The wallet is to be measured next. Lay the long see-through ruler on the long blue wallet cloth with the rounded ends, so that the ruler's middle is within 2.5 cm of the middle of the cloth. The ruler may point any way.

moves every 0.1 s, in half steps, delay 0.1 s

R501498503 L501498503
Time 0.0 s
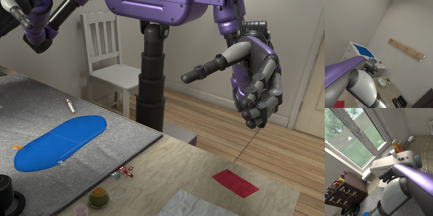C526 R366561497539535415409529470168t526482716i537682718m507683719r478684713l451681680e337604657 L535563408424537447444504583168t526518716i537318718m507317719r478316713l451319680e608627553

Li499500500m500503500
Li496500500m500534497r500518502l500504502
Li493500499m501577474r501572489l503539511
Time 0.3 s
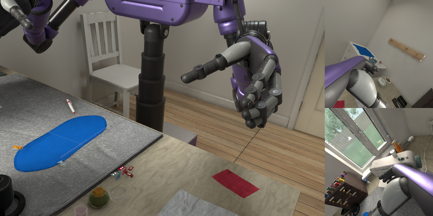C526 R365561497539535415409529470168t526482716i537682718m507683719r478684713l451681680e337604657 L535563408424537447444504583168t526518716i536318718m507319719r478316713l451319680e608627553

Li492500499m503594433r503603448l510593492
Li494499499m503567425r504587407l513605443
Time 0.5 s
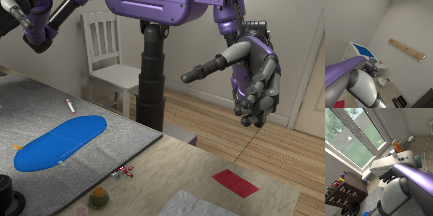C526 R365561497539535415409529470168t526482716i537682718m507683719r478684713l451681680e337604657 L535563408424537447445504583144t526519716i531318718m507378704r478367710l453345689e609627553

Lm503527447r503539419l509567421
Lm501506480r502507458l502518438
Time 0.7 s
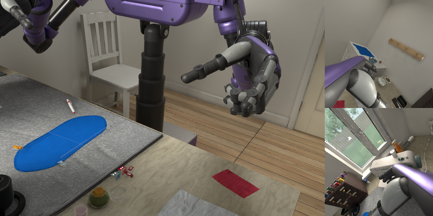C526 R365561497539535415409529470168t526482716i537682718m507683719r478684713l451681680e337604657 L535563408424537447445504583123t526519716i527317717m510422647r482430640l462429650e608627553

Lm501501489l500499477
Lr500499497l502500494
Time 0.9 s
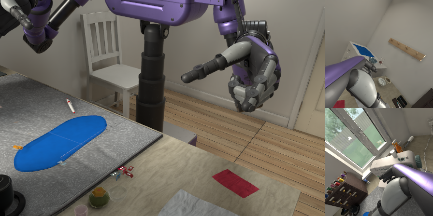C526 R365561497539535415409529470168t526482716i537682718m507683719r478684713l451681680e337604657 L535563408424537447444504583122t526519716i527317717m511424637r482430618l462433611e608627553

Lt500498501i499510502r500499498l501498495
L494502506499504495500t500489501i500518502m500500498l500498495
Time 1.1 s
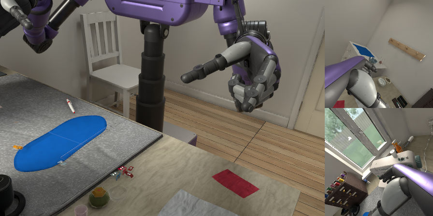C526 R365561497539535415409529470168t526482716i537682718m507683719r478684713l451681680e337604657 L535563408424537447444504583122t526519716i527317717m511424631r483430617l463434609e608627553

L482506511497510489500t500487502i500517502
L467512518497516482500t500487501i500513500
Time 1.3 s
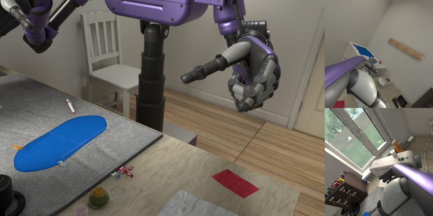C526 R365561497539535415409529470168t526482716i537682718m507683719r478684713l451681680e337604657 L532564409424540449448507585105t526511717i527334719m511424630r483429616l462431605e611626553

L455516522496522475500i500512500
L448518526494524474500i500511500
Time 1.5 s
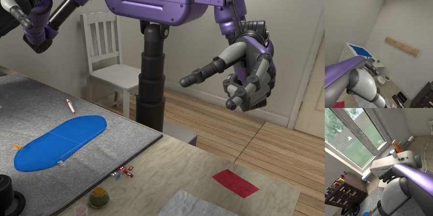C526 R366561497539535415409529470168t526482716i537682718m507683719r478684713l451681680e337604657 L529565411424545453453512588095t527503720i527339719m511424630r483429616l462431604e617624551

L449520528494524474500t500496498i500512500
L449520528493526473500t500490500i500512500e549462454
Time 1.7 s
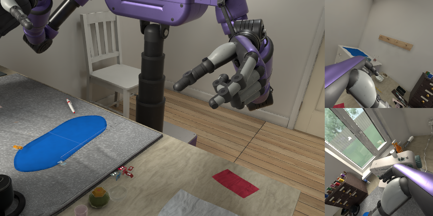C526 R365561497539535415409529470168t526482716i537682718m507683719r478684713l451681680e337604657 L523568414425552459463518591091t527503718i527347720m511424630r483429616l462431604e622621548

L449520528493526473500t500488500i500512500e549458450
L452522528492526474500t500488500i500512500e542460448
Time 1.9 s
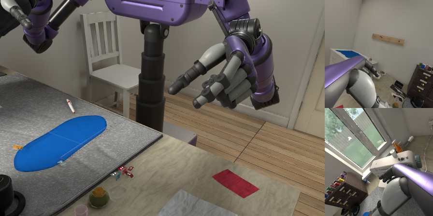C526 R365561497539535415409529470168t526482716i537682718m507683719r478684713l451681680e337603657 L517571417428559464474525593080t527496718i527355719m511424630r483429616l462431604e628616544

L451524529492528474500t500489500i500512500
L451526529491528476500t500489500i500512494
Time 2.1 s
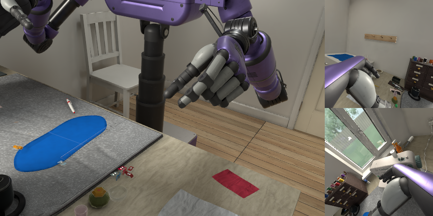C526 R365561497539535415409529470168t526482716i537682718m507683719r478684713l451681680e337604657 L511575421431566469485530594069t527489718i527363720m511424630r483429616l462431604e633612540

L454526529491528476500t499489500i500512486
L453528530491528476500t500489500i502512480
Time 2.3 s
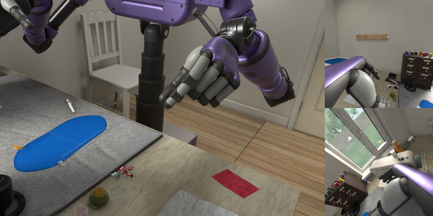C526 R365561497539535415409529470168t526482716i537682718m507683719r478684713l451681680e337604657 L506578424435571473498534594058t527482718i527372716m511424630r483429616l462431604e637607536

L454526529490528478500t500489500i502510485
L454526529491528479500t500489498i502510493
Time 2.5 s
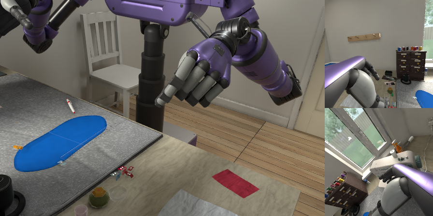C526 R365561497539535415409529470168t526482716i537682718m507683719r478684713l451681680e337604657 L501582427440577477512537592046t526475718i528380702m511424630r483429616l462431604e640603531

L455526530491528479500t500489491i501503498
L456528528490530481500t501488486i500504500
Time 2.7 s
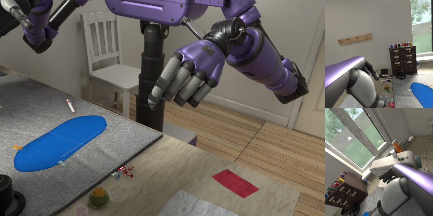C526 R365561497539535415409529470168t526482716i537682718m507683719r478684713l451681680e337604657 L495587431447582481528539588034t527465715i529386698m511424630r483429616l462431604e642598524

L456528528490530481500t502489482i500502500
L458526529492530482500t502489486
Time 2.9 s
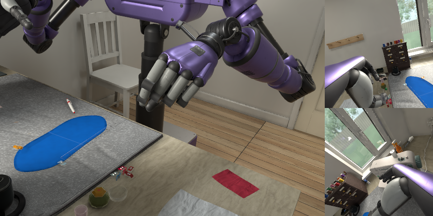C526 R365561497539535415409529470168t526482716i537682718m507683719r478684713l451681680e337604657 L491590433451585483538539584028t528459707i529386698m511424630r483429616l462431604e644592518

R502498501 L458524529492530482500t501492492
L461524528494532483500t500496501i500503499
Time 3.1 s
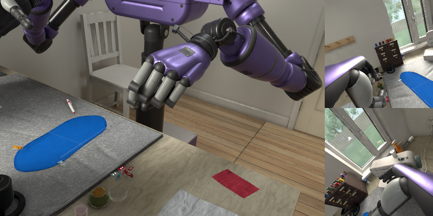C526 R365561497539535415409529470168t526482716i537682718m507683719r478684713l451681680e337604656 L485594437458590486553537576019t529451696i529387698m511424630r483429616l462431604e643587511

L462524526493532484500t499499504i501509497m500500497r500500497l501500497
L464524526495532485500t500505502i500501500m500500501r499500500l501500500
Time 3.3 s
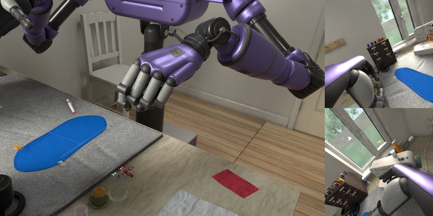C526 R365561497539535415409529470168t526482716i537682718m507683719r478684713l451681680e337604656 L482597439463592488562534570018t529451698i529388698m511424629r483429616l462431604e642582504

L463522527496534486500t501500497m500500501r500500501
L462520526498534487500t501496496
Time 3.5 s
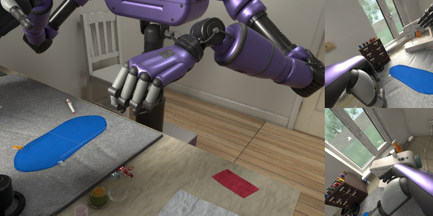C526 R366561497539535415409529470168t526482716i537682718m507683719r478684713l451681680e337604656 L478601443471595491575529559020t529453698i530390698m511424629r482430615l463431604e640578498

L462520526497534489500
L464520526499534490500
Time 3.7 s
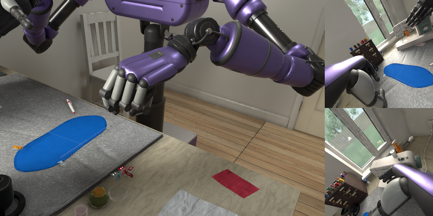C526 R365561497539535415409529470168t526482716i537682718m507683719r478684713l451681680e337604656 L474604446476597493584524548016t529449696i530389698m511424630r483430616l463431604e635576492

L466520527499532490500
L466518527501534491500
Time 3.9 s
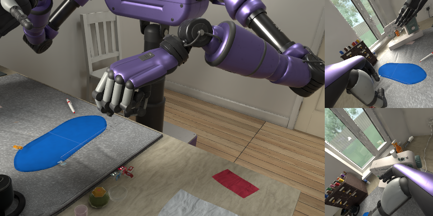C526 R366561497539535415409529470168t526482716i537682718m507683719r478684713l451681680e337604656 L470607448481598495591519537015t529448696i530389698m511424630r483430616l463431604e630575488

L467518525502534489500
L466518522503534490500
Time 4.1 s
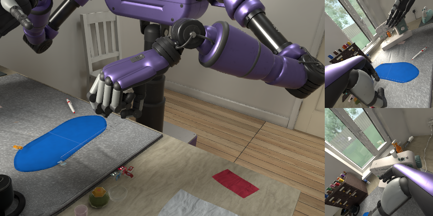C526 R366561497539535415409529470168t526482716i537682718m507683719r478684713l451681680e337604656 L467610451486599498596514524015t529448696i530389698m511424630r483430616l463431604e624575483

L469520522502534492500
L470520520504534493500
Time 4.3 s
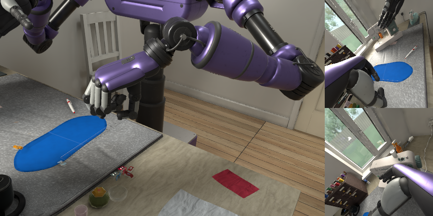C526 R365561497539535415409529470168t526482716i537682718m507683719r478684713l451681680e337604656 L465612453490600500599510514015t529448696i530389698m511424630r483430616l463431604e617576480

L472520521504534493500
L473520519506534494500
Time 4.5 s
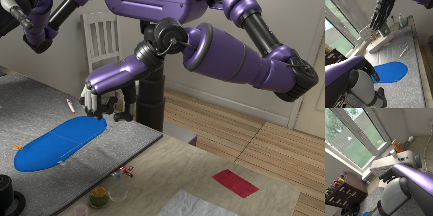C526 R366561497539535415409529470168t526482716i537682718m507683719r478684713l451681680e337604656 L462615455494600503600506501015t529448696i530389698m511424630r483430616l463431604e610577477

L474522517505534496500
L477522512506534497500
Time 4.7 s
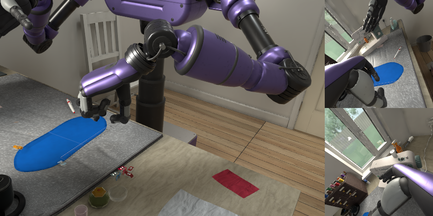C526 R365561497539535415409529470168t526482716i537682718m507683719r478684713l451681680e337604656 L458618457499600506599502483015t529448696i530389698m511424630r483430616l463431604e604577475

L481524510506534497500
L485524505504532500500
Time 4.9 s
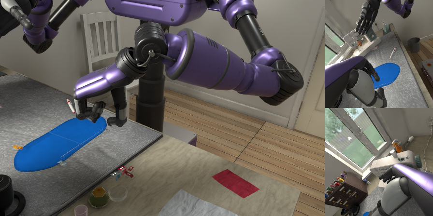C526 R365561497539535415409529470168t526482716i537682718m507683719r478684713l451681680e337604656 L456621459501600509595502469015t529448696i530389698m511424630r483430616l463431604e597578473

L488522505503526502500
L493516500503518502500
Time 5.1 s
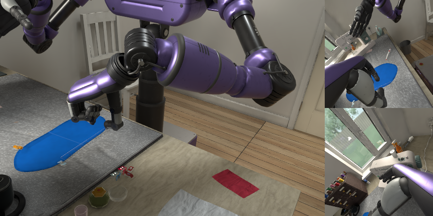C526 R365561497539535415409529470168t526482716i537682718m507683719r478684713l451681680e337604656 L455623459502599510592502460015t529448696i530389698m511424630r483430616l463431604e592579472

L498512499502512501500
L500506500499506502500
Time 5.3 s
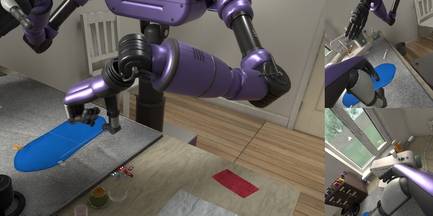C526 R365561497539535415409529470168t526482716i537682718m507683719r478684713l451681680e337604656 L454626459502599512588504453015t529448696i530389698m511424630r483430616l463431604e589580472

hold
hold
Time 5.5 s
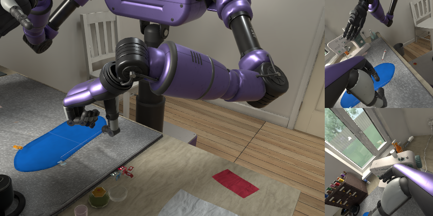C526 R366561497539535415409529470168t526482716i537682718m507683719r478684713l451681680e337604656 L454626459502599511588504453015t529448696i530389698m511424630r483430616l463431604e589580472

L501498503500500500500
hold
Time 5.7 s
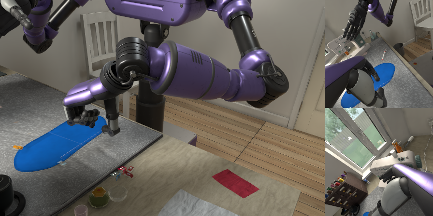C526 R366561497539535415409529470168t526482716i537682718m507683719r478684713l451681680e337604656 L454626459502599511588504453015t529448696i530389698m511424630r483430616l463431604e589580472

hold
L501500503
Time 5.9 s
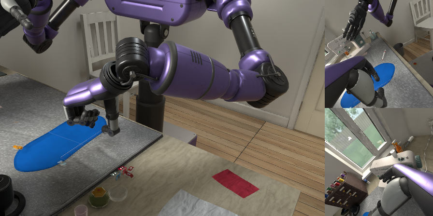C526 R366561497539535415409529470168t526482716i537682718m507683719r478684713l451681680e337604656 L454626459502599511588504453015t529448696i530389698m511424630r483430616l463431604e589580472

L499504502
L499508502
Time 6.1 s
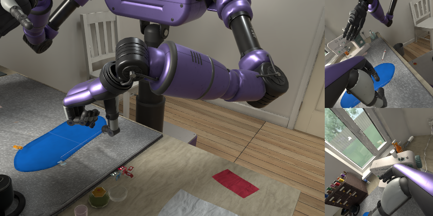C526 R366561497539535415409529470168t526482716i537682718m507683719r478684713l451681680e337604656 L454626459502599511588504453015t529448696i530389698m511424630r483430616l463431604e589580472

L499508502
L501506503
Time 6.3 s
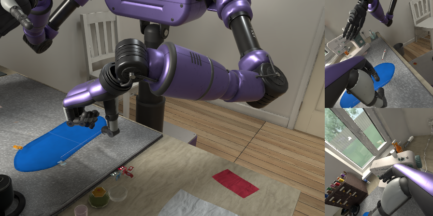C526 R366561497539535415409529470168t526482716i537682718m507683719r478684713l451681680e337604656 L454628459502599511588504453015t529448696i530389698m511424630r483430616l463431604e589581472

L501506503
L502508501
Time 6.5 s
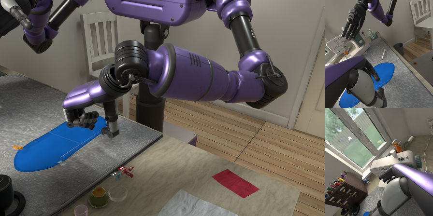C526 R366561497539535415409529470168t526482716i537682718m507683719r478684713l451681680e337604656 L454628459502599511588504453015t529448696i530389698m511424630r483430616l463431604e589581472

L502508501
L502508501
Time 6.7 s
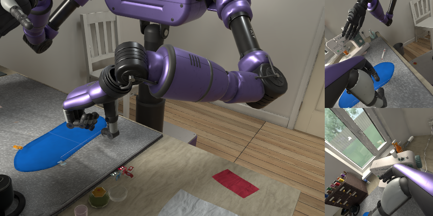C526 R366561497539535415409529470168t526482716i537682718m507683719r478684713l451681680e337604656 L454629459502599511588504453015t529448696i530389698m511424630r483430616l463431604e589581473

L499508502
L499508502
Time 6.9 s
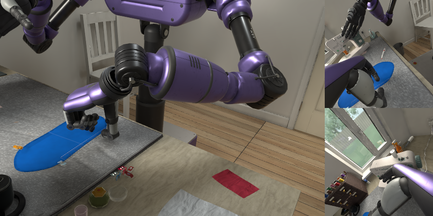C526 R366561497539535415409529470168t526482716i537682718m507683719r478684713l451681680e337604656 L454630459502599511588504453015t529448696i530389698m511424630r483430616l463431604e589582473

L502508501
L502508501
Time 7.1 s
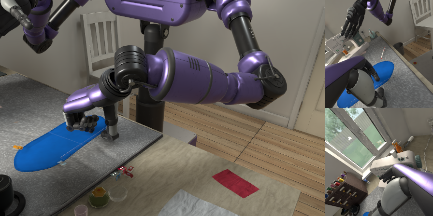C526 R366561497539535415409529470168t526482716i537682718m507683719r478684713l451681680e337604656 L454631459502599511588504453015t529448695i530389698m511424630r483430616l463431604e589582473

L501498503
L501496503
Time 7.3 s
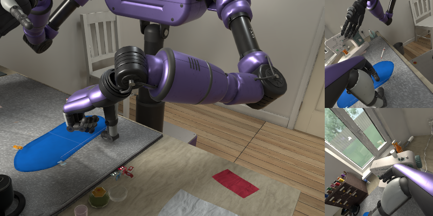C526 R366561497539535415409529470168t526482716i537682718m507683719r478684713l451681680e337604656 L454631459502599511588504453014t529447695i530389698m511424630r483430616l463431604e589582473

Lt500501501
hold
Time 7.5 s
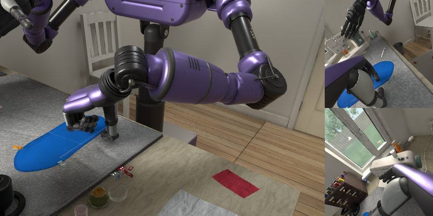C526 R365561497539535415409529470168t526482716i537682718m507683719r478684713l451681680e337604656 L454631459502599511588504453015t529448695i530389698m511424630r483430616l463431604e589582473

hold
hold
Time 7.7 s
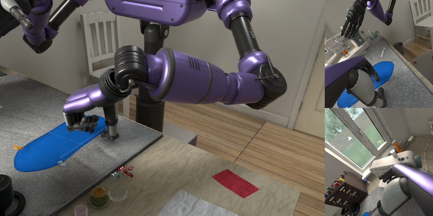C526 R366561497539535415409529470168t526482716i537682718m507683719r478684713l451681680e337604656 L454631459502599511588504453015t529448696i530389698m511424630r483430616l463431604e589582473

Lt500499501i500502500
Lt500495500i501505500
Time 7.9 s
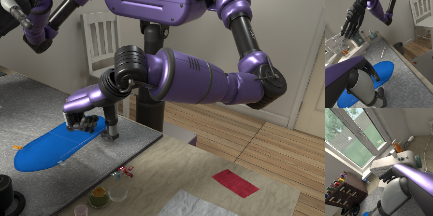C526 R366561497539535415409529470168t526482716i537682718m507683719r478684713l451681680e337604656 L454631459502599511588504453015t529448696i530389698m511424630r483430616l463431604e589582473

Li501505500
L502500501t500496500i501506500
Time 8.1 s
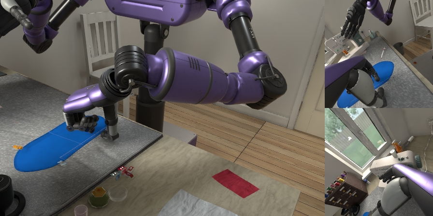C526 R366561497539535415409529470168t526482716i537682718m507683719r478684713l451681680e337604656 L454631459502599511588504453011t529445696i530391698m511424630r483430616l463431604e589582473

Lt500498500i500505500
Lt500498500i500506500
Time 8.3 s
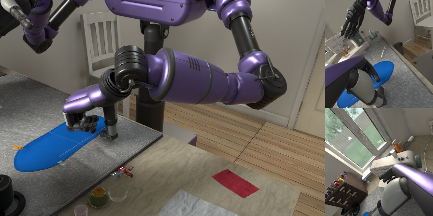C526 R366561497539535415409529470168t526482716i537682718m507683719r478684713l451681680e337604656 L454631459502599511588504453006t530442696i531395698m511424630r483430616l463431604e589582473

Lt500498500i500506500
Lt500497500i500501499
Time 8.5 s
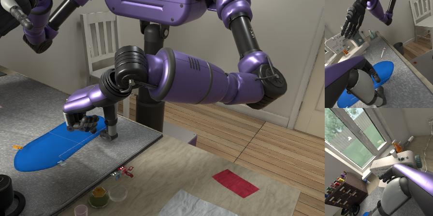C526 R366561497539535415409529470168t526482716i537682718m507683719r478684713l451681680e337604656 L454631459502599511588504453004t530441695i531397699m511424630r483430616l463431604e589582473

Lt500497500i500500499
L502500501t500496500
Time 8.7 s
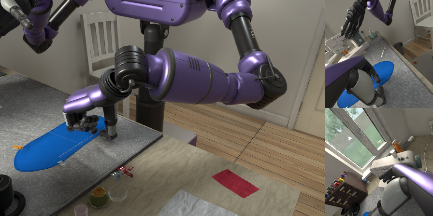C526 R366561497539535415409529470168t526482716i537682718m507683719r478684713l451681680e337604656 L454631459502599511588504453002t530440695i531398698m511424630r483430616l463431604e589582473

hold
L501502503t500497500
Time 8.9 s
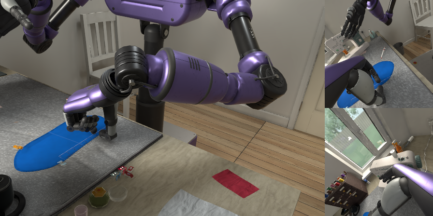C526 R366561497539535415409529470168t526482716i537682718m507683719r478684713l451681680e337604656 L454631459502599511588504453000t530437695i531398698m511424630r483430616l463431604e589582473

Lt500497501
hold
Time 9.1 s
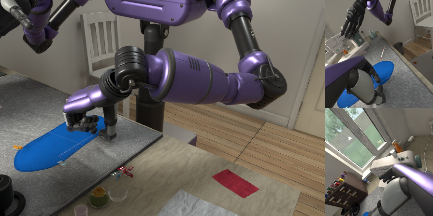C526 R366561497539535415409529470168t526482716i537682718m507683719r478684713l451681680e337604656 L454631459502599511588504453000t530435695i531397698m511424630r483430616l463431604e589582473

Lt500498501
Lt499498501
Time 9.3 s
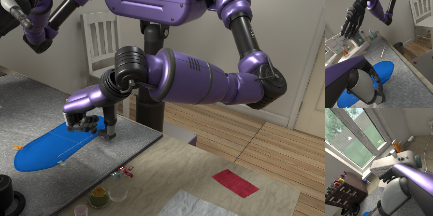C526 R366561497539535415409529470168t526482716i537682718m507683719r478684713l451681680e337604656 L454631459502599511588504453000t530433695i531397698m511424630r483430616l463431604e589582473

L502502501
Lt499498501
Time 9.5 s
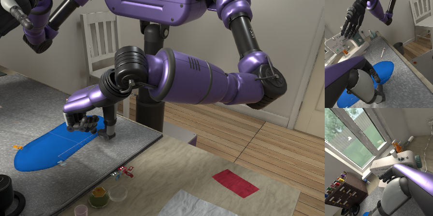C526 R366561497539535415409529470168t526482716i537682718m507683719r478684713l451681680e337604656 L454631459502599511588504453000t530431695i531397698m511424630r483430616l463431604e589582473

Lt500498501
hold
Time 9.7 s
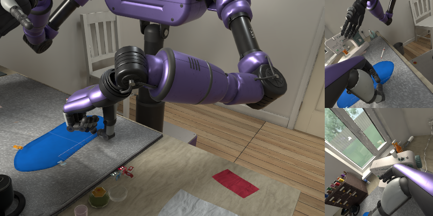C526 R366561497539535415409529470168t526482716i537682718m507683719r478684713l451681680e337604656 L454631459502599511588504453000t529430695i531397698m511424630r483430616l463431604e589582473

Lt500498501
Lt500498501
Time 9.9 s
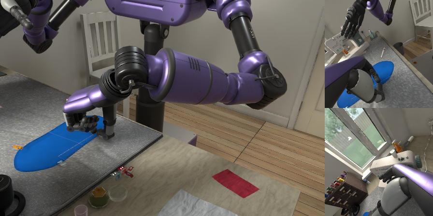C526 R366561497539535415409529470168t526482716i537682718m507683719r478684713l451681680e337604656 L454631459502599511588504453000t530428695i531397698m511424630r483430616l463431604e589582473

Lt500498501
Lt499498501
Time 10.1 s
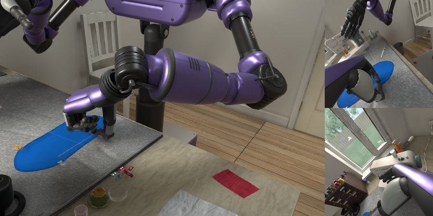C526 R366561497539535415409529470168t526482716i537682718m507683719r478684713l451681680e337604656 L454631459502599511588504453000t530426695i531397698m511424630r483430616l463431604e589582473

Lt499502501i500501500
Lt499500500i501504499m500500498r500500497l500500498
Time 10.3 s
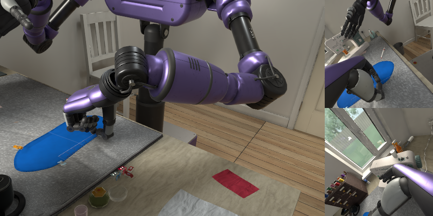C526 R366561497539535415409529470168t526482716i537682718m507683719r478684713l451681680e337604656 L454631459502599511588504453000t530425695i531397698m511424630r483430616l463431604e589582473

Lt500499499i501505498m500501494r500500495l501500495
Lr500500495
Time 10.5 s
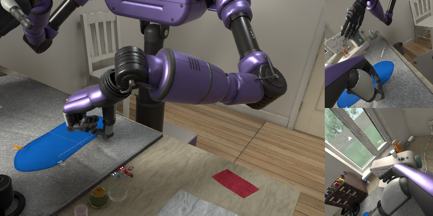C526 R366561497539535415409529470168t526482716i537682718m507683719r478684713l451681680e337604656 L454631459502599511588504453000t530425695i531399698m511424629r483430614l463431603e589582473

Lm500500494r500500495l501499496
Lm500500494r500500495l501499496
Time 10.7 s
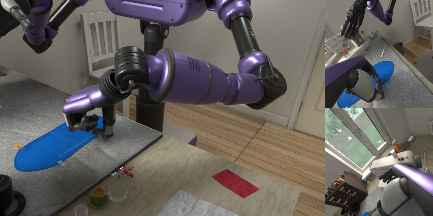C526 R366561497539535415409529470168t526482716i537682718m507683719r478684713l451681680e337604656 L454632459502599511588504453000t530424694i531400697m511425624r483430611l463431600e589582473

Lm500500494r500499495l501499496
Lm500500495r500499495l501499496
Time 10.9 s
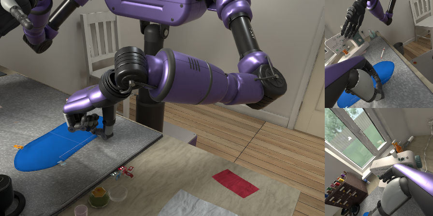C526 R366561497539535415409529470168t526482716i537682718m507683719r478684713l451681680e337604656 L454632459502599511588504453000t530424694i531400697m511424620r483430608l463430597e589582473

Lm500499495r499499495l500499496
hold
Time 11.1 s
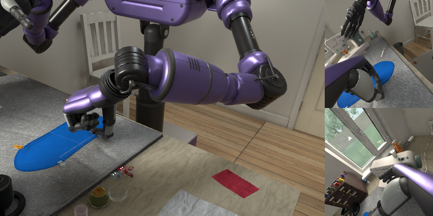C526 R366561497539535415409529470168t526482716i537682718m507683719r478684713l451681680e337604656 L454632459502599511588504453000t530424694i531400697m512424616r483429604l463429594e589582473

Lm500498497r499498497l500499497
hold
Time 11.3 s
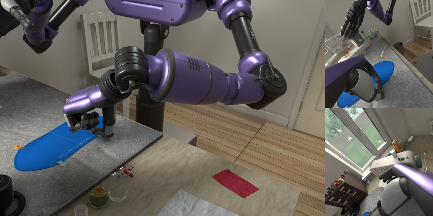C526 R366561497539535415409529470168t526482716i537682718m507683719r478684713l451681680e337604656 L454632459502599511588504453000t530424694i531400697m512424614r483429602l462429593e589582473

hold
Lr500498499
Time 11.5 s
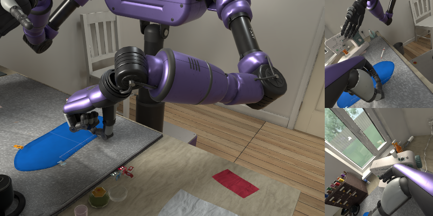C526 R366561497539535415409529470168t526482716i537682718m507683719r478684713l451681680e337604656 L454632459502599511588504453000t530424694i531400697m512422613r483428601l462428591e589582473

L502496501t500502501i500501500m500500501r500499500l500500501
L502490501501500503500t499511502i499496500m500500504r500501503l501501505
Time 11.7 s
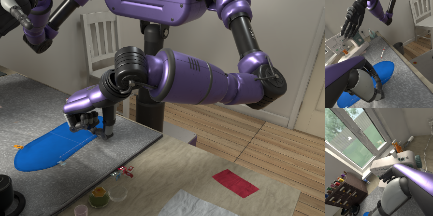C526 R366561497539535415409529470168t526482716i537682718m507683719r478684713l451681680e337604656 L454632459502599511588504453000t530424694i531400697m512422613r483427601l462428591e589582473

L503484502502500504500t499520502i498490501m499499508r500503511l501502505
L505486503501500505500t499521501i498488500m499501507l501503510
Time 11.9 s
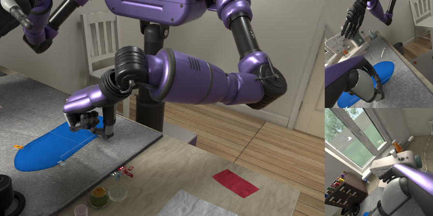C526 R366561497539535415409529470168t526482716i537682718m507683719r478684713l451681680e337604656 L454631459501599512588505453000t529430695i531398697m512422616r483428603l462429594e590582473

L504492505503500506500t500514501i499492500m500500505r500500507
L504498505504500505500t500506500m500500504r500500504l501501507
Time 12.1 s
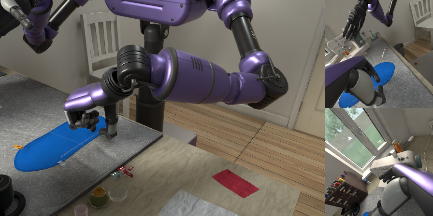C526 R366561497539535415409529470168t526482716i537682718m507683719r478684713l451681680e337604656 L454629460498599513588508453014t529446696i530389698m511423621r483430612l463432601e591582474

Lm500500504r500500504
L501498503m500500504
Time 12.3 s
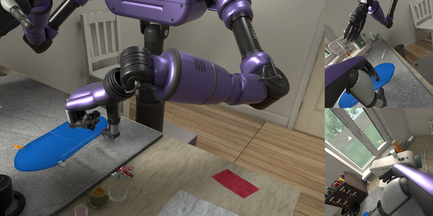C526 R366561497539535415409529470168t526482716i537682718m507683719r478684713l451681680e337604656 L454629460497599514588509453017t529448696i530388698m511423624r483430614l463432604e592583474

Lm500500504
Lm500500504
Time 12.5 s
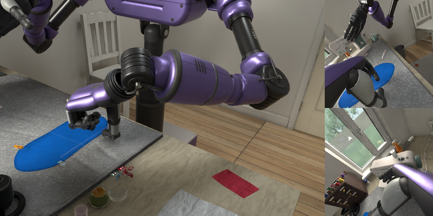C526 R366561497539535415409529470168t526482716i537682718m507683719r478684713l451681680e337604656 L454629460497599514588509453016t529448696i530388698m511423626r483430615l463432605e592583474

hold
Lm500501503
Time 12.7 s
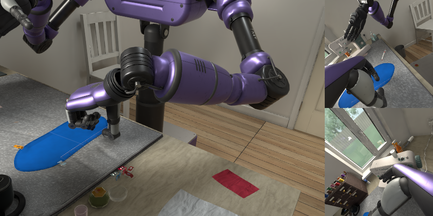C526 R366561497539535415409529470168t526482716i537682718m507683719r478684713l451681680e337604656 L454629460497599514588509453016t529448696i530388698m511423628r483430615l463432605e592583474

hold
hold
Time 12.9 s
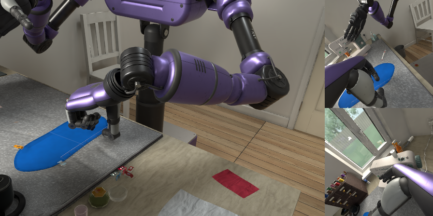C526 R366561497539535415409529470168t526482716i537682718m507683719r478684713l451681680e337604656 L454629460497599514588509453016t529448696i530388698m511424629r483430615l463432605e592583474

hold
L502498504
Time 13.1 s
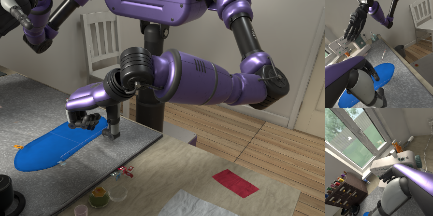C526 R366561497539535415409529470168t526482716i537682718m507683719r478684713l451681680e337604656 L454629460497599514588509453016t529448696i530388698m511424630r483430615l463432605e592583474

hold
hold
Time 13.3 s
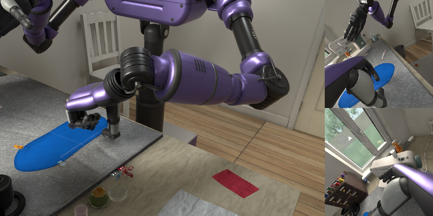C526 R366561497539535415409529470168t526482716i537682718m507683719r478684713l451681680e337604656 L454629460497599514588509453016t529448696i530388698m511424630r483430615l463432605e592583474

hold
L502502501
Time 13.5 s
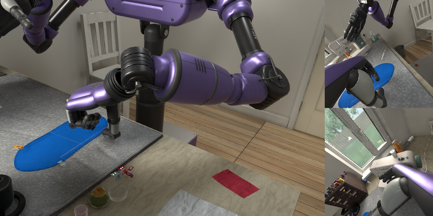C526 R366561497539535415409529470168t526482716i537682718m507683719r478684713l451681680e337604656 L454629460497599514588509453016t529448696i530388698m511424630r483430615l463432605e592583474

L502506501
L502508501
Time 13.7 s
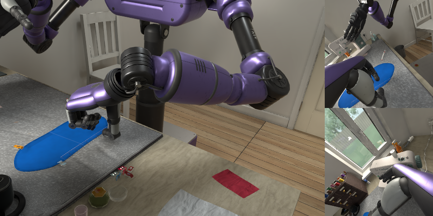C526 R366561497539535415409529470168t526482716i537682718m507683719r478684713l451681680e337604656 L455630460497599514588509453016t529448696i530388698m511424630r483430615l463432605e592583475

L502506501
L502504501
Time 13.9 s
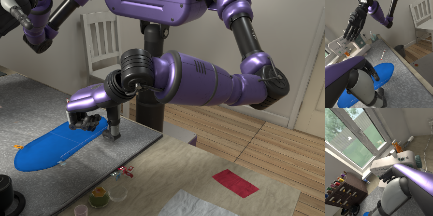C526 R366561497539535415409529470168t526482716i537682718m507683719r478684713l451681680e337604656 L455631460497599514588509453016t529448696i530388698m511424630r483430615l463432605e592583475

L502502501
hold
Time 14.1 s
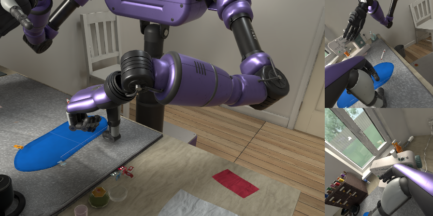C526 R366561497539535415409529470168t526482716i537682718m507683719r478684713l451681680e337604656 L455631460497599514588509453015t529448696i530388698m511424630r483430615l463432605e592583475

hold
L501502503498500499500
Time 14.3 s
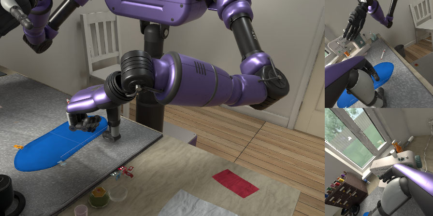C526 R366561497539535415409529470168t526482716i537682718m507683719r478684713l451681680e337604656 L455631460497599514588509453015t529448695i530388698m511424630r483430615l463432605e592583475

L499502502498500496500
hold
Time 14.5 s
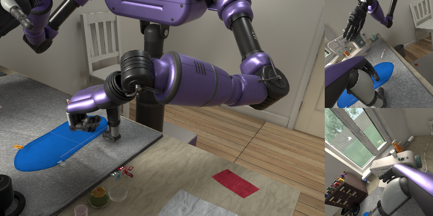C526 R366561497539535415409529470168t526482716i537682718m507683719r478684713l451681680e337604656 L455631460498599513588508453015t529448695i530388698m511424630r483430615l463432605e591583474

Lt501500501
hold
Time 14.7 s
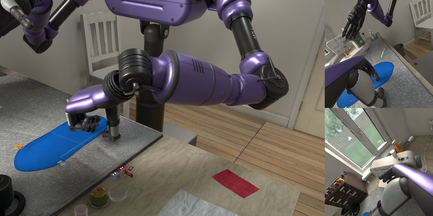C526 R365561497539535415409529470168t526482716i537682718m507683719r478684713l451681680e337604656 L454631460499599513588507453015t529448695i530388698m511424630r483430615l463432605e591583474

hold
Lt500497500i500504500
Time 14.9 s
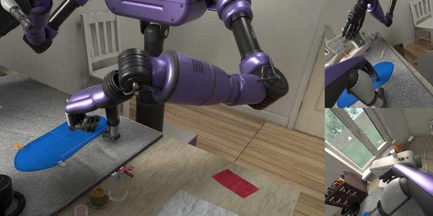C526 R366561497539535415409529470168t526482716i537682718m507683719r478684713l451681680e337604656 L454631460499599513588507453015t530447696i530388698m511424630r483430615l463432605e591583474

Lt500496500
Li501505500
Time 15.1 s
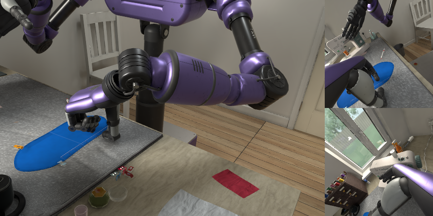C526 R366561497539535415409529470168t526482716i537682718m507683719r478684713l451681680e337604656 L454631460499599513588507453012t530445696i530390698m511424630r483430615l463432605e591583474

Lt500497500i501505500
Li501505500
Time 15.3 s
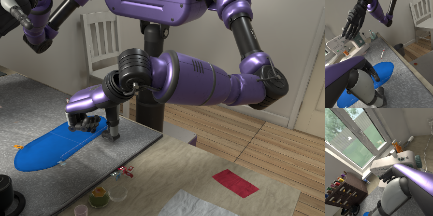C526 R366561497539535415409529470168t526482716i537682718m507683719r478684713l451681680e337604656 L454631460499599513588507453010t530444696i530392698m511424630r483430615l463432605e591583474

Lt499498500i500505500
Lt499498500i500505500
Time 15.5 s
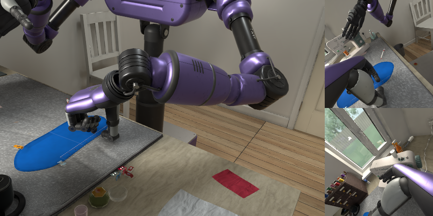C526 R366561497539535415409529470168t526482716i537682718m507683719r478684713l451681680e337604656 L454632460499599513588507453007t530443695i531395698m511424630r483430615l463432605e591583474

Lt499497500i500505500
L501500503t500497500i501505500
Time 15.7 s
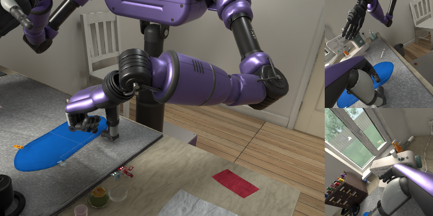C526 R366561497539535415409529470168t526482716i537682718m507683719r478684713l451681680e337604656 L454632460499599513588507453005t529442695i531397698m511424630r483430615l463432605e591583474

L501502503t500499500i500503499m500500499r500500499l500500499
Lt501497499i501505498m500500495r500500495l500500496
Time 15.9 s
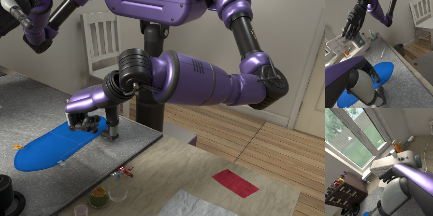C526 R366561497539535415409529470168t526482716i537682718m507683719r478684713l451681680e337604656 L454631460499599513588507453003t529441696i531398699m511424630r483430615l463432605e591583474

L503504502t501496499i501505498m500501494l501499495
Lm500501494r500500495l502499495
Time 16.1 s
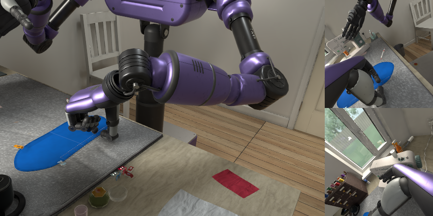C526 R366561497539535415409529470168t526482716i537682718m507683719r478684713l451681680e337604656 L454631460499599513588507453003t529441696i531398699m511424626r483430611l463431601e591583474

Lm500500494r500500495l501499496
Lm500500494r500499495l501499496
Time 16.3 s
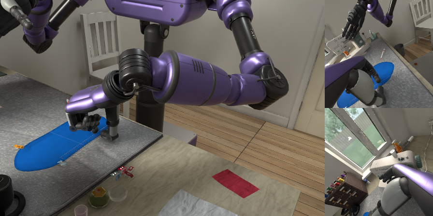C526 R366561497539535415409529470168t526482716i537682718m507683719r478684713l451681680e337604656 L454631460499599513588507453003t529441696i531398699m511425622r483430609l463431599e591583474

Lm500500495r499499495l500499496
Lm500500495r499499495l500499496
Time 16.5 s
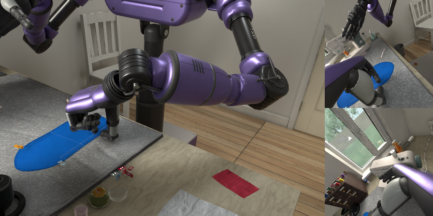C526 R366561497539535415409529470168t526482716i537682718m507683719r478684713l451681680e337604656 L454631460499599513588507453003t529441696i531398699m511425619r483429606l463430597e591583474

hold
Lm500498497r500498497l500499497
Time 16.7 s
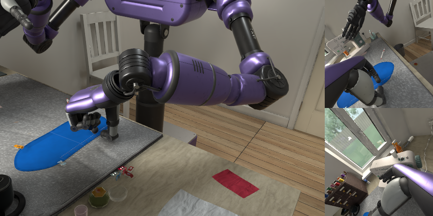C526 R366561497539535415409529470168t526482716i537682718m507683719r478684713l451681680e337604656 L454631460499599513588507453003t529441696i531398699m511425616r483429603l462429594e591583474

hold
L502500501m500498498r499498498l500499498
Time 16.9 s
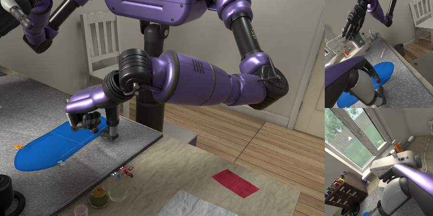C526 R366561497539535415409529470168t526482716i537682718m507683719r478684713l451681680e337604656 L454631460499599513588507453003t529441696i531398699m511423615r483428602l462429593e591583474

L501496503
L499488502
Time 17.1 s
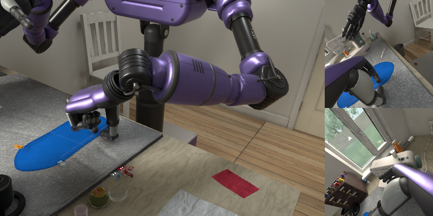C526 R366561497539535415409529470168t526482716i537682718m507683719r478684713l451681680e337604656 L454631460499599513588507453004t529441696i531398699m511422613r482427601l462428591e591583474

L494480499
L480470495498500499500
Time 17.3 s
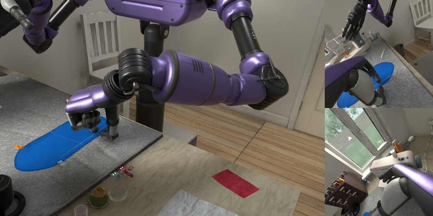C526 R366561497539535415409529470168t526482716i537682718m507683719r478684713l451681680e337604656 L454630460499599513588507453004t529441696i531398699m511422613r482427600l461428591e590582474

L465466493
L447468488
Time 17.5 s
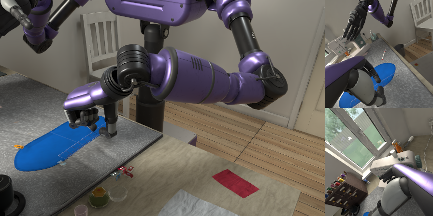C526 R366561497539535415409529470168t526482716i537682718m507683719r478684713l451681680e337604656 L451627459499599512588507453004t529441696i531398699m511422613r482427600l461428591e586581472

L432480486497498498500
L427496483
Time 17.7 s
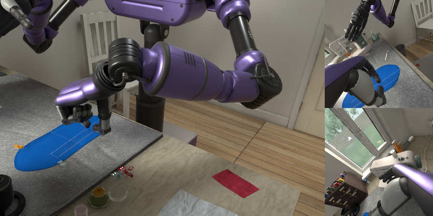C526 R366561497539535415409529470168t526482716i537682718m507683719r478684713l451681680e337604656 L443624457500599512588506453004t529441696i531398699m511422613r482427600l461428591e578580470

L430510485497498498500
L449522489496498500500
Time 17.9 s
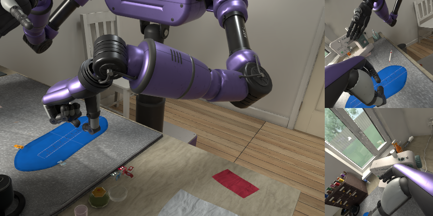C526 R365561497539535415409529470168t526482716i537682718m507683719r478684713l451681680e337604656 L437624455502599512588504453004t529441696i531398699m511422613r482427600l461428591e568580469

L467530493
L485524498
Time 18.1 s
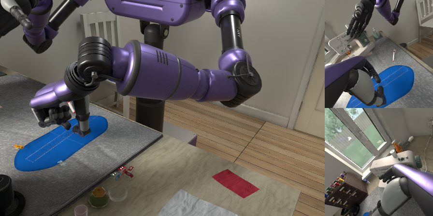C526 R365561497539535415409529470168t526482716i537682718m507683719r478684713l451681680e337604656 L431627454503599512588503453004t529441696i531398699m511422613r482427600l461428591e564580469

L497516501
hold
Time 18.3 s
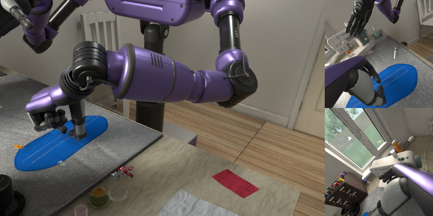C526 R366561497539535415409529470168t526482716i537682718m507683719r478684713l451681680e337604656 L430630454503599511588503453004t529441696i531399699m511422613r482427600l461428591e564581470

hold
hold
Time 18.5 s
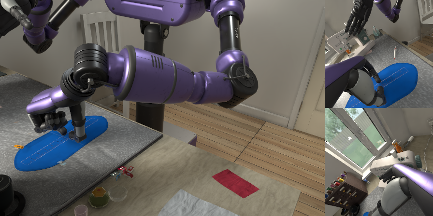C526 R366561497539535415409529470168t526482716i537682718m507683719r478684713l451681680e337604656 L430631454502599510589503454004t529441696i531399699m511422613r482427600l461428591e565581470

hold
Lt500496498r500499500
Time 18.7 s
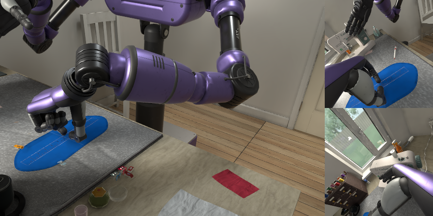C526 R365561497539535415409529470168t526482716i537682718m507683719r478684713l451681680e337604656 L430631454501599510589504454004t529441696i531399699m511422613r482427600l461428591e565581470

Lt500498499i500501498m500501503r500500503l501501502
Lt500504500i499494499m500501510r501504506l500500505
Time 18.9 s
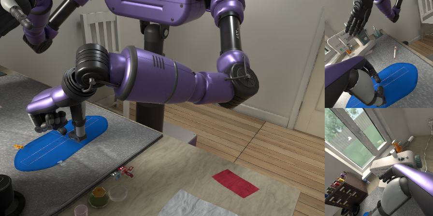C526 R366561497539535415409529470168t526482716i537682718m507683719r478684713l451681680e337604656 L430631454501599510589504454004t529441696i531398699m511422614r482427601l462428592e565581470

Lt500508501i498489499m500503514r500501509l501502506
Lt500509501i498489500m499501511r500501507l501501505
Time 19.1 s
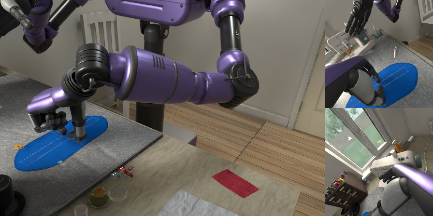C526 R365561497539535415409529470168t526482716i537682718m507683719r478684713l451681680e337604656 L430631454501599510589504454007t529442696i531395698m511424620r483429605l461429595e565581470

Lt500505499i499494500m499500508r500500504l501501503
Lt500501499m500499503r500500504l500500503
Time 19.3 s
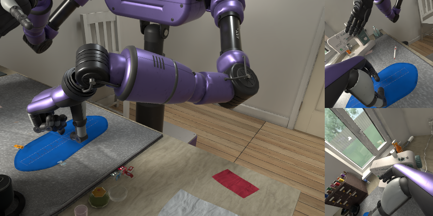C526 R366561497539535415409529470168t526482716i537682718m507683719r478684713l451681680e337604656 L430631454501599510589504454016t529449697i529388698m511425627r483429610l462430598e565581470

Lm500499502r500500504l500500503
Lr500500504l500500503
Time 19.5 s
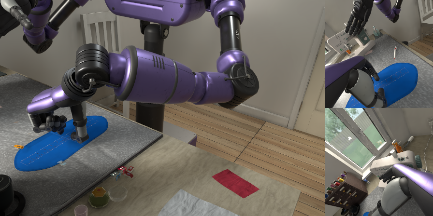C526 R366561497539535415409529470168t526482716i537682718m507683719r478684713l451681680e337604656 L430631454501599510589504454017t529449696i529386698m511424629r483429612l462430600e565581470

Lr500501503
L499496502l501501502
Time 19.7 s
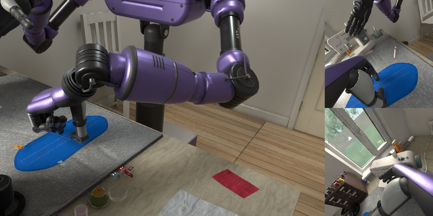C526 R366561497539535415409529470168t526482716i537682718m507683719r478684713l451681680e337604656 L430631454501599510589504454017t529449696i529386698m511424630r483430615l462430602e565581470

L501486503r500500501
L502474504497500501500
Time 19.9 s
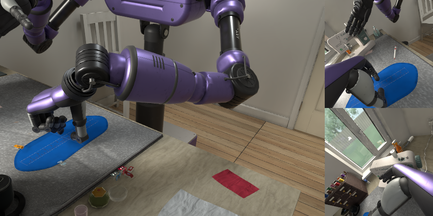C526 R366561497539535415409529470168t526482716i537682718m507683719r478684713l451681680e337604656 L430630454501599511589504454017t529449696i529386698m511424630r483430615l462431603e565581470

L506456506493498505500l501501501
L510442510487498511500t500504500i500496500
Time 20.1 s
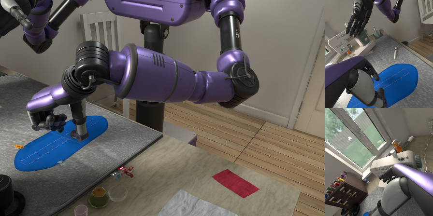C526 R365561497539535415409529470168t526482716i537682718m507683719r478684713l451681680e337604656 L430626454500600508589504454017t529449696i529386698m511424630r483430616l462431603e567580469

L523430520482500515500t499508506i497488511
L535426532481500517500t498518518i498485520
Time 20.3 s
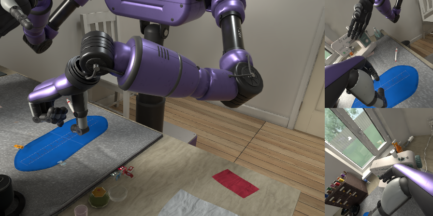C526 R366561497540535415409529470168t526482716i537682718m507683719r478684713l451681680e337604657 L431620455496600503589505454020t529451696i529384698m511424630r483430616l463432604e573580469

L547430543483500518500t497530521i498482517
L554438550485500514500t498527513i499477509
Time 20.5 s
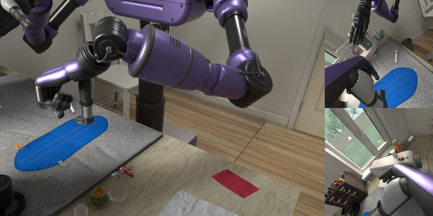C526 R366561497540535415409529470168t526482716i537682718m507683719r478684713l451681680e337604657 L435612458489599494589507455039t528462709i527371714m511424630r483430616l463432604e583579470

L560448553486500513500t498523505i499481503
L560454553489502512500t500509500
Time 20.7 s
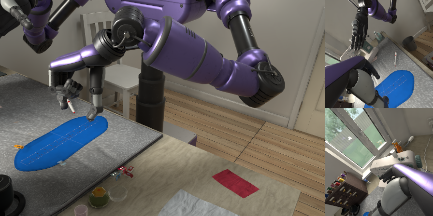C526 R366561497540535415409529470168t526482716i537682718m507683719r478684713l451681680e337604657 L440605463483598486589509455065t527482718i526357719m511424630r483430616l463432604e593579472

L558464552492502509500t501502499i500497500
L555472545494502506500t501498500
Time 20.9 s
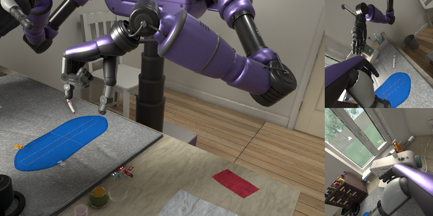C526 R366561497540535415409529470168t526482716i537682718m507683719r478684713l451681680e337604657 L446600469477595481588512454075t526488718i526350720m511424630r483430616l463432604e603578474

L542482536496502502500t500499500
L529488526498502499500
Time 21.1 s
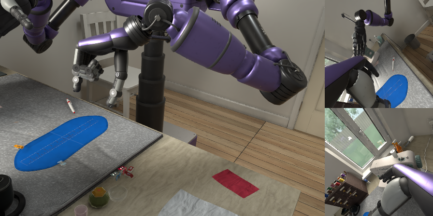C526 R366561497540535415409529470168t526482716i537682718m507683719r478684713l451681680e337604657 L453596474473594477588513454073t526487718i526350719m511424630r483430616l463432604e610576476

L515494513
hold
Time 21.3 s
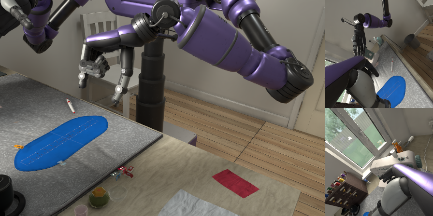C526 R366561497540535415409529470168t526482716i537682718m507683719r478684713l451681680e337604657 L454595476473593476588513453073t526487718i526350719m511424630r483430616l463432604e612576477

hold
hold
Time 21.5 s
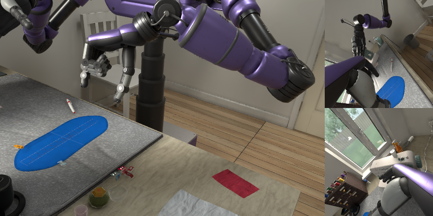C526 R366561497539535415409529470168t526482716i537682718m507683719r478684713l451681680e337604656 L455596476474594477587513453073t526487718i526350719m511424630r483430616l463432604e611575476

hold
L502498504500500500500
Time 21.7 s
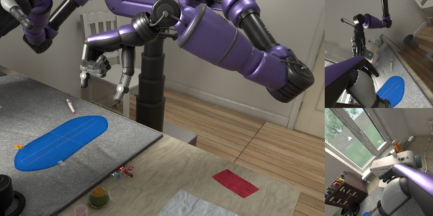C526 R366561497539535415409529470168t526482716i537682718m507683719r478684713l451681680e337604656 L454596476475594477587512453073t526487718i526350719m511424630r483430616l463432604e611575476

hold
L502500501
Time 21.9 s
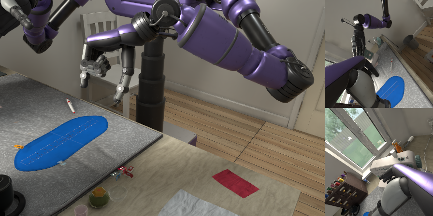C526 R366561497539535415409529470168t526482716i537682718m507683719r478684713l451681680e337604656 L455596476474594477587512453073t526487718i526350719m511424630r483430616l463432604e611575476

hold
hold
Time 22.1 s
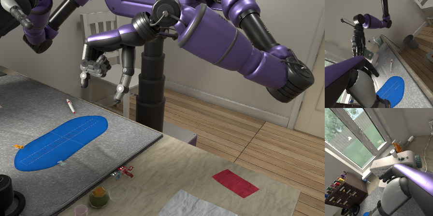C526 R366561497539535415409529470168t526482716i537682718m507683719r478684713l451681680e337604656 L455596476475594477587512453073t526487718i526350719m511424630r483430616l463432604e611575476

hold
hold
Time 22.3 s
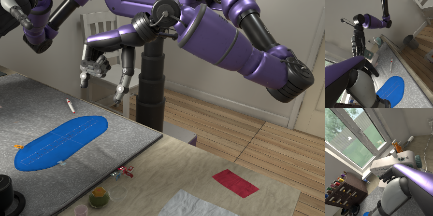C526 R366561497539535415409529470168t526482716i537682718m507683719r478684713l451681680e337604656 L454596476475594477587512453073t526487718i526350719m511424630r483430616l463432604e611575476

hold
hold
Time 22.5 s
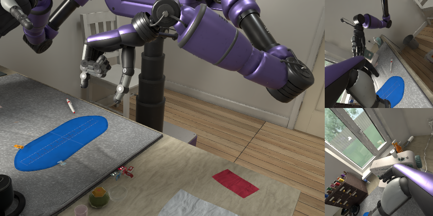C526 R366561497539535415409529470168t526482716i537682718m507683719r478684713l451681680e337604656 L454596476475594477587512453073t526487718i526350719m511424630r483430616l463432604e611575476

hold
hold
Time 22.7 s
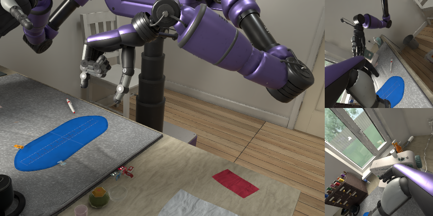C526 R366561497539535415409529470168t526482716i537682718m507683719r478684713l451681680e337604656 L454596476475594477587512453073t526487718i526350719m511424630r483430616l463432604e611575476

hold
hold
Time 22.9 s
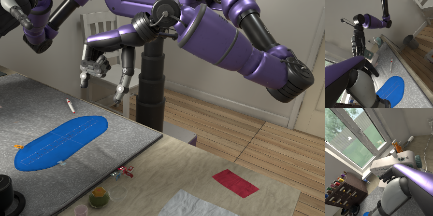C526 R366561497539535415409529470168t526482716i537682718m507683719r478684713l451681680e337604656 L454596476475594477587512453073t526487718i526350719m511424630r483430616l463432604e611575476

done
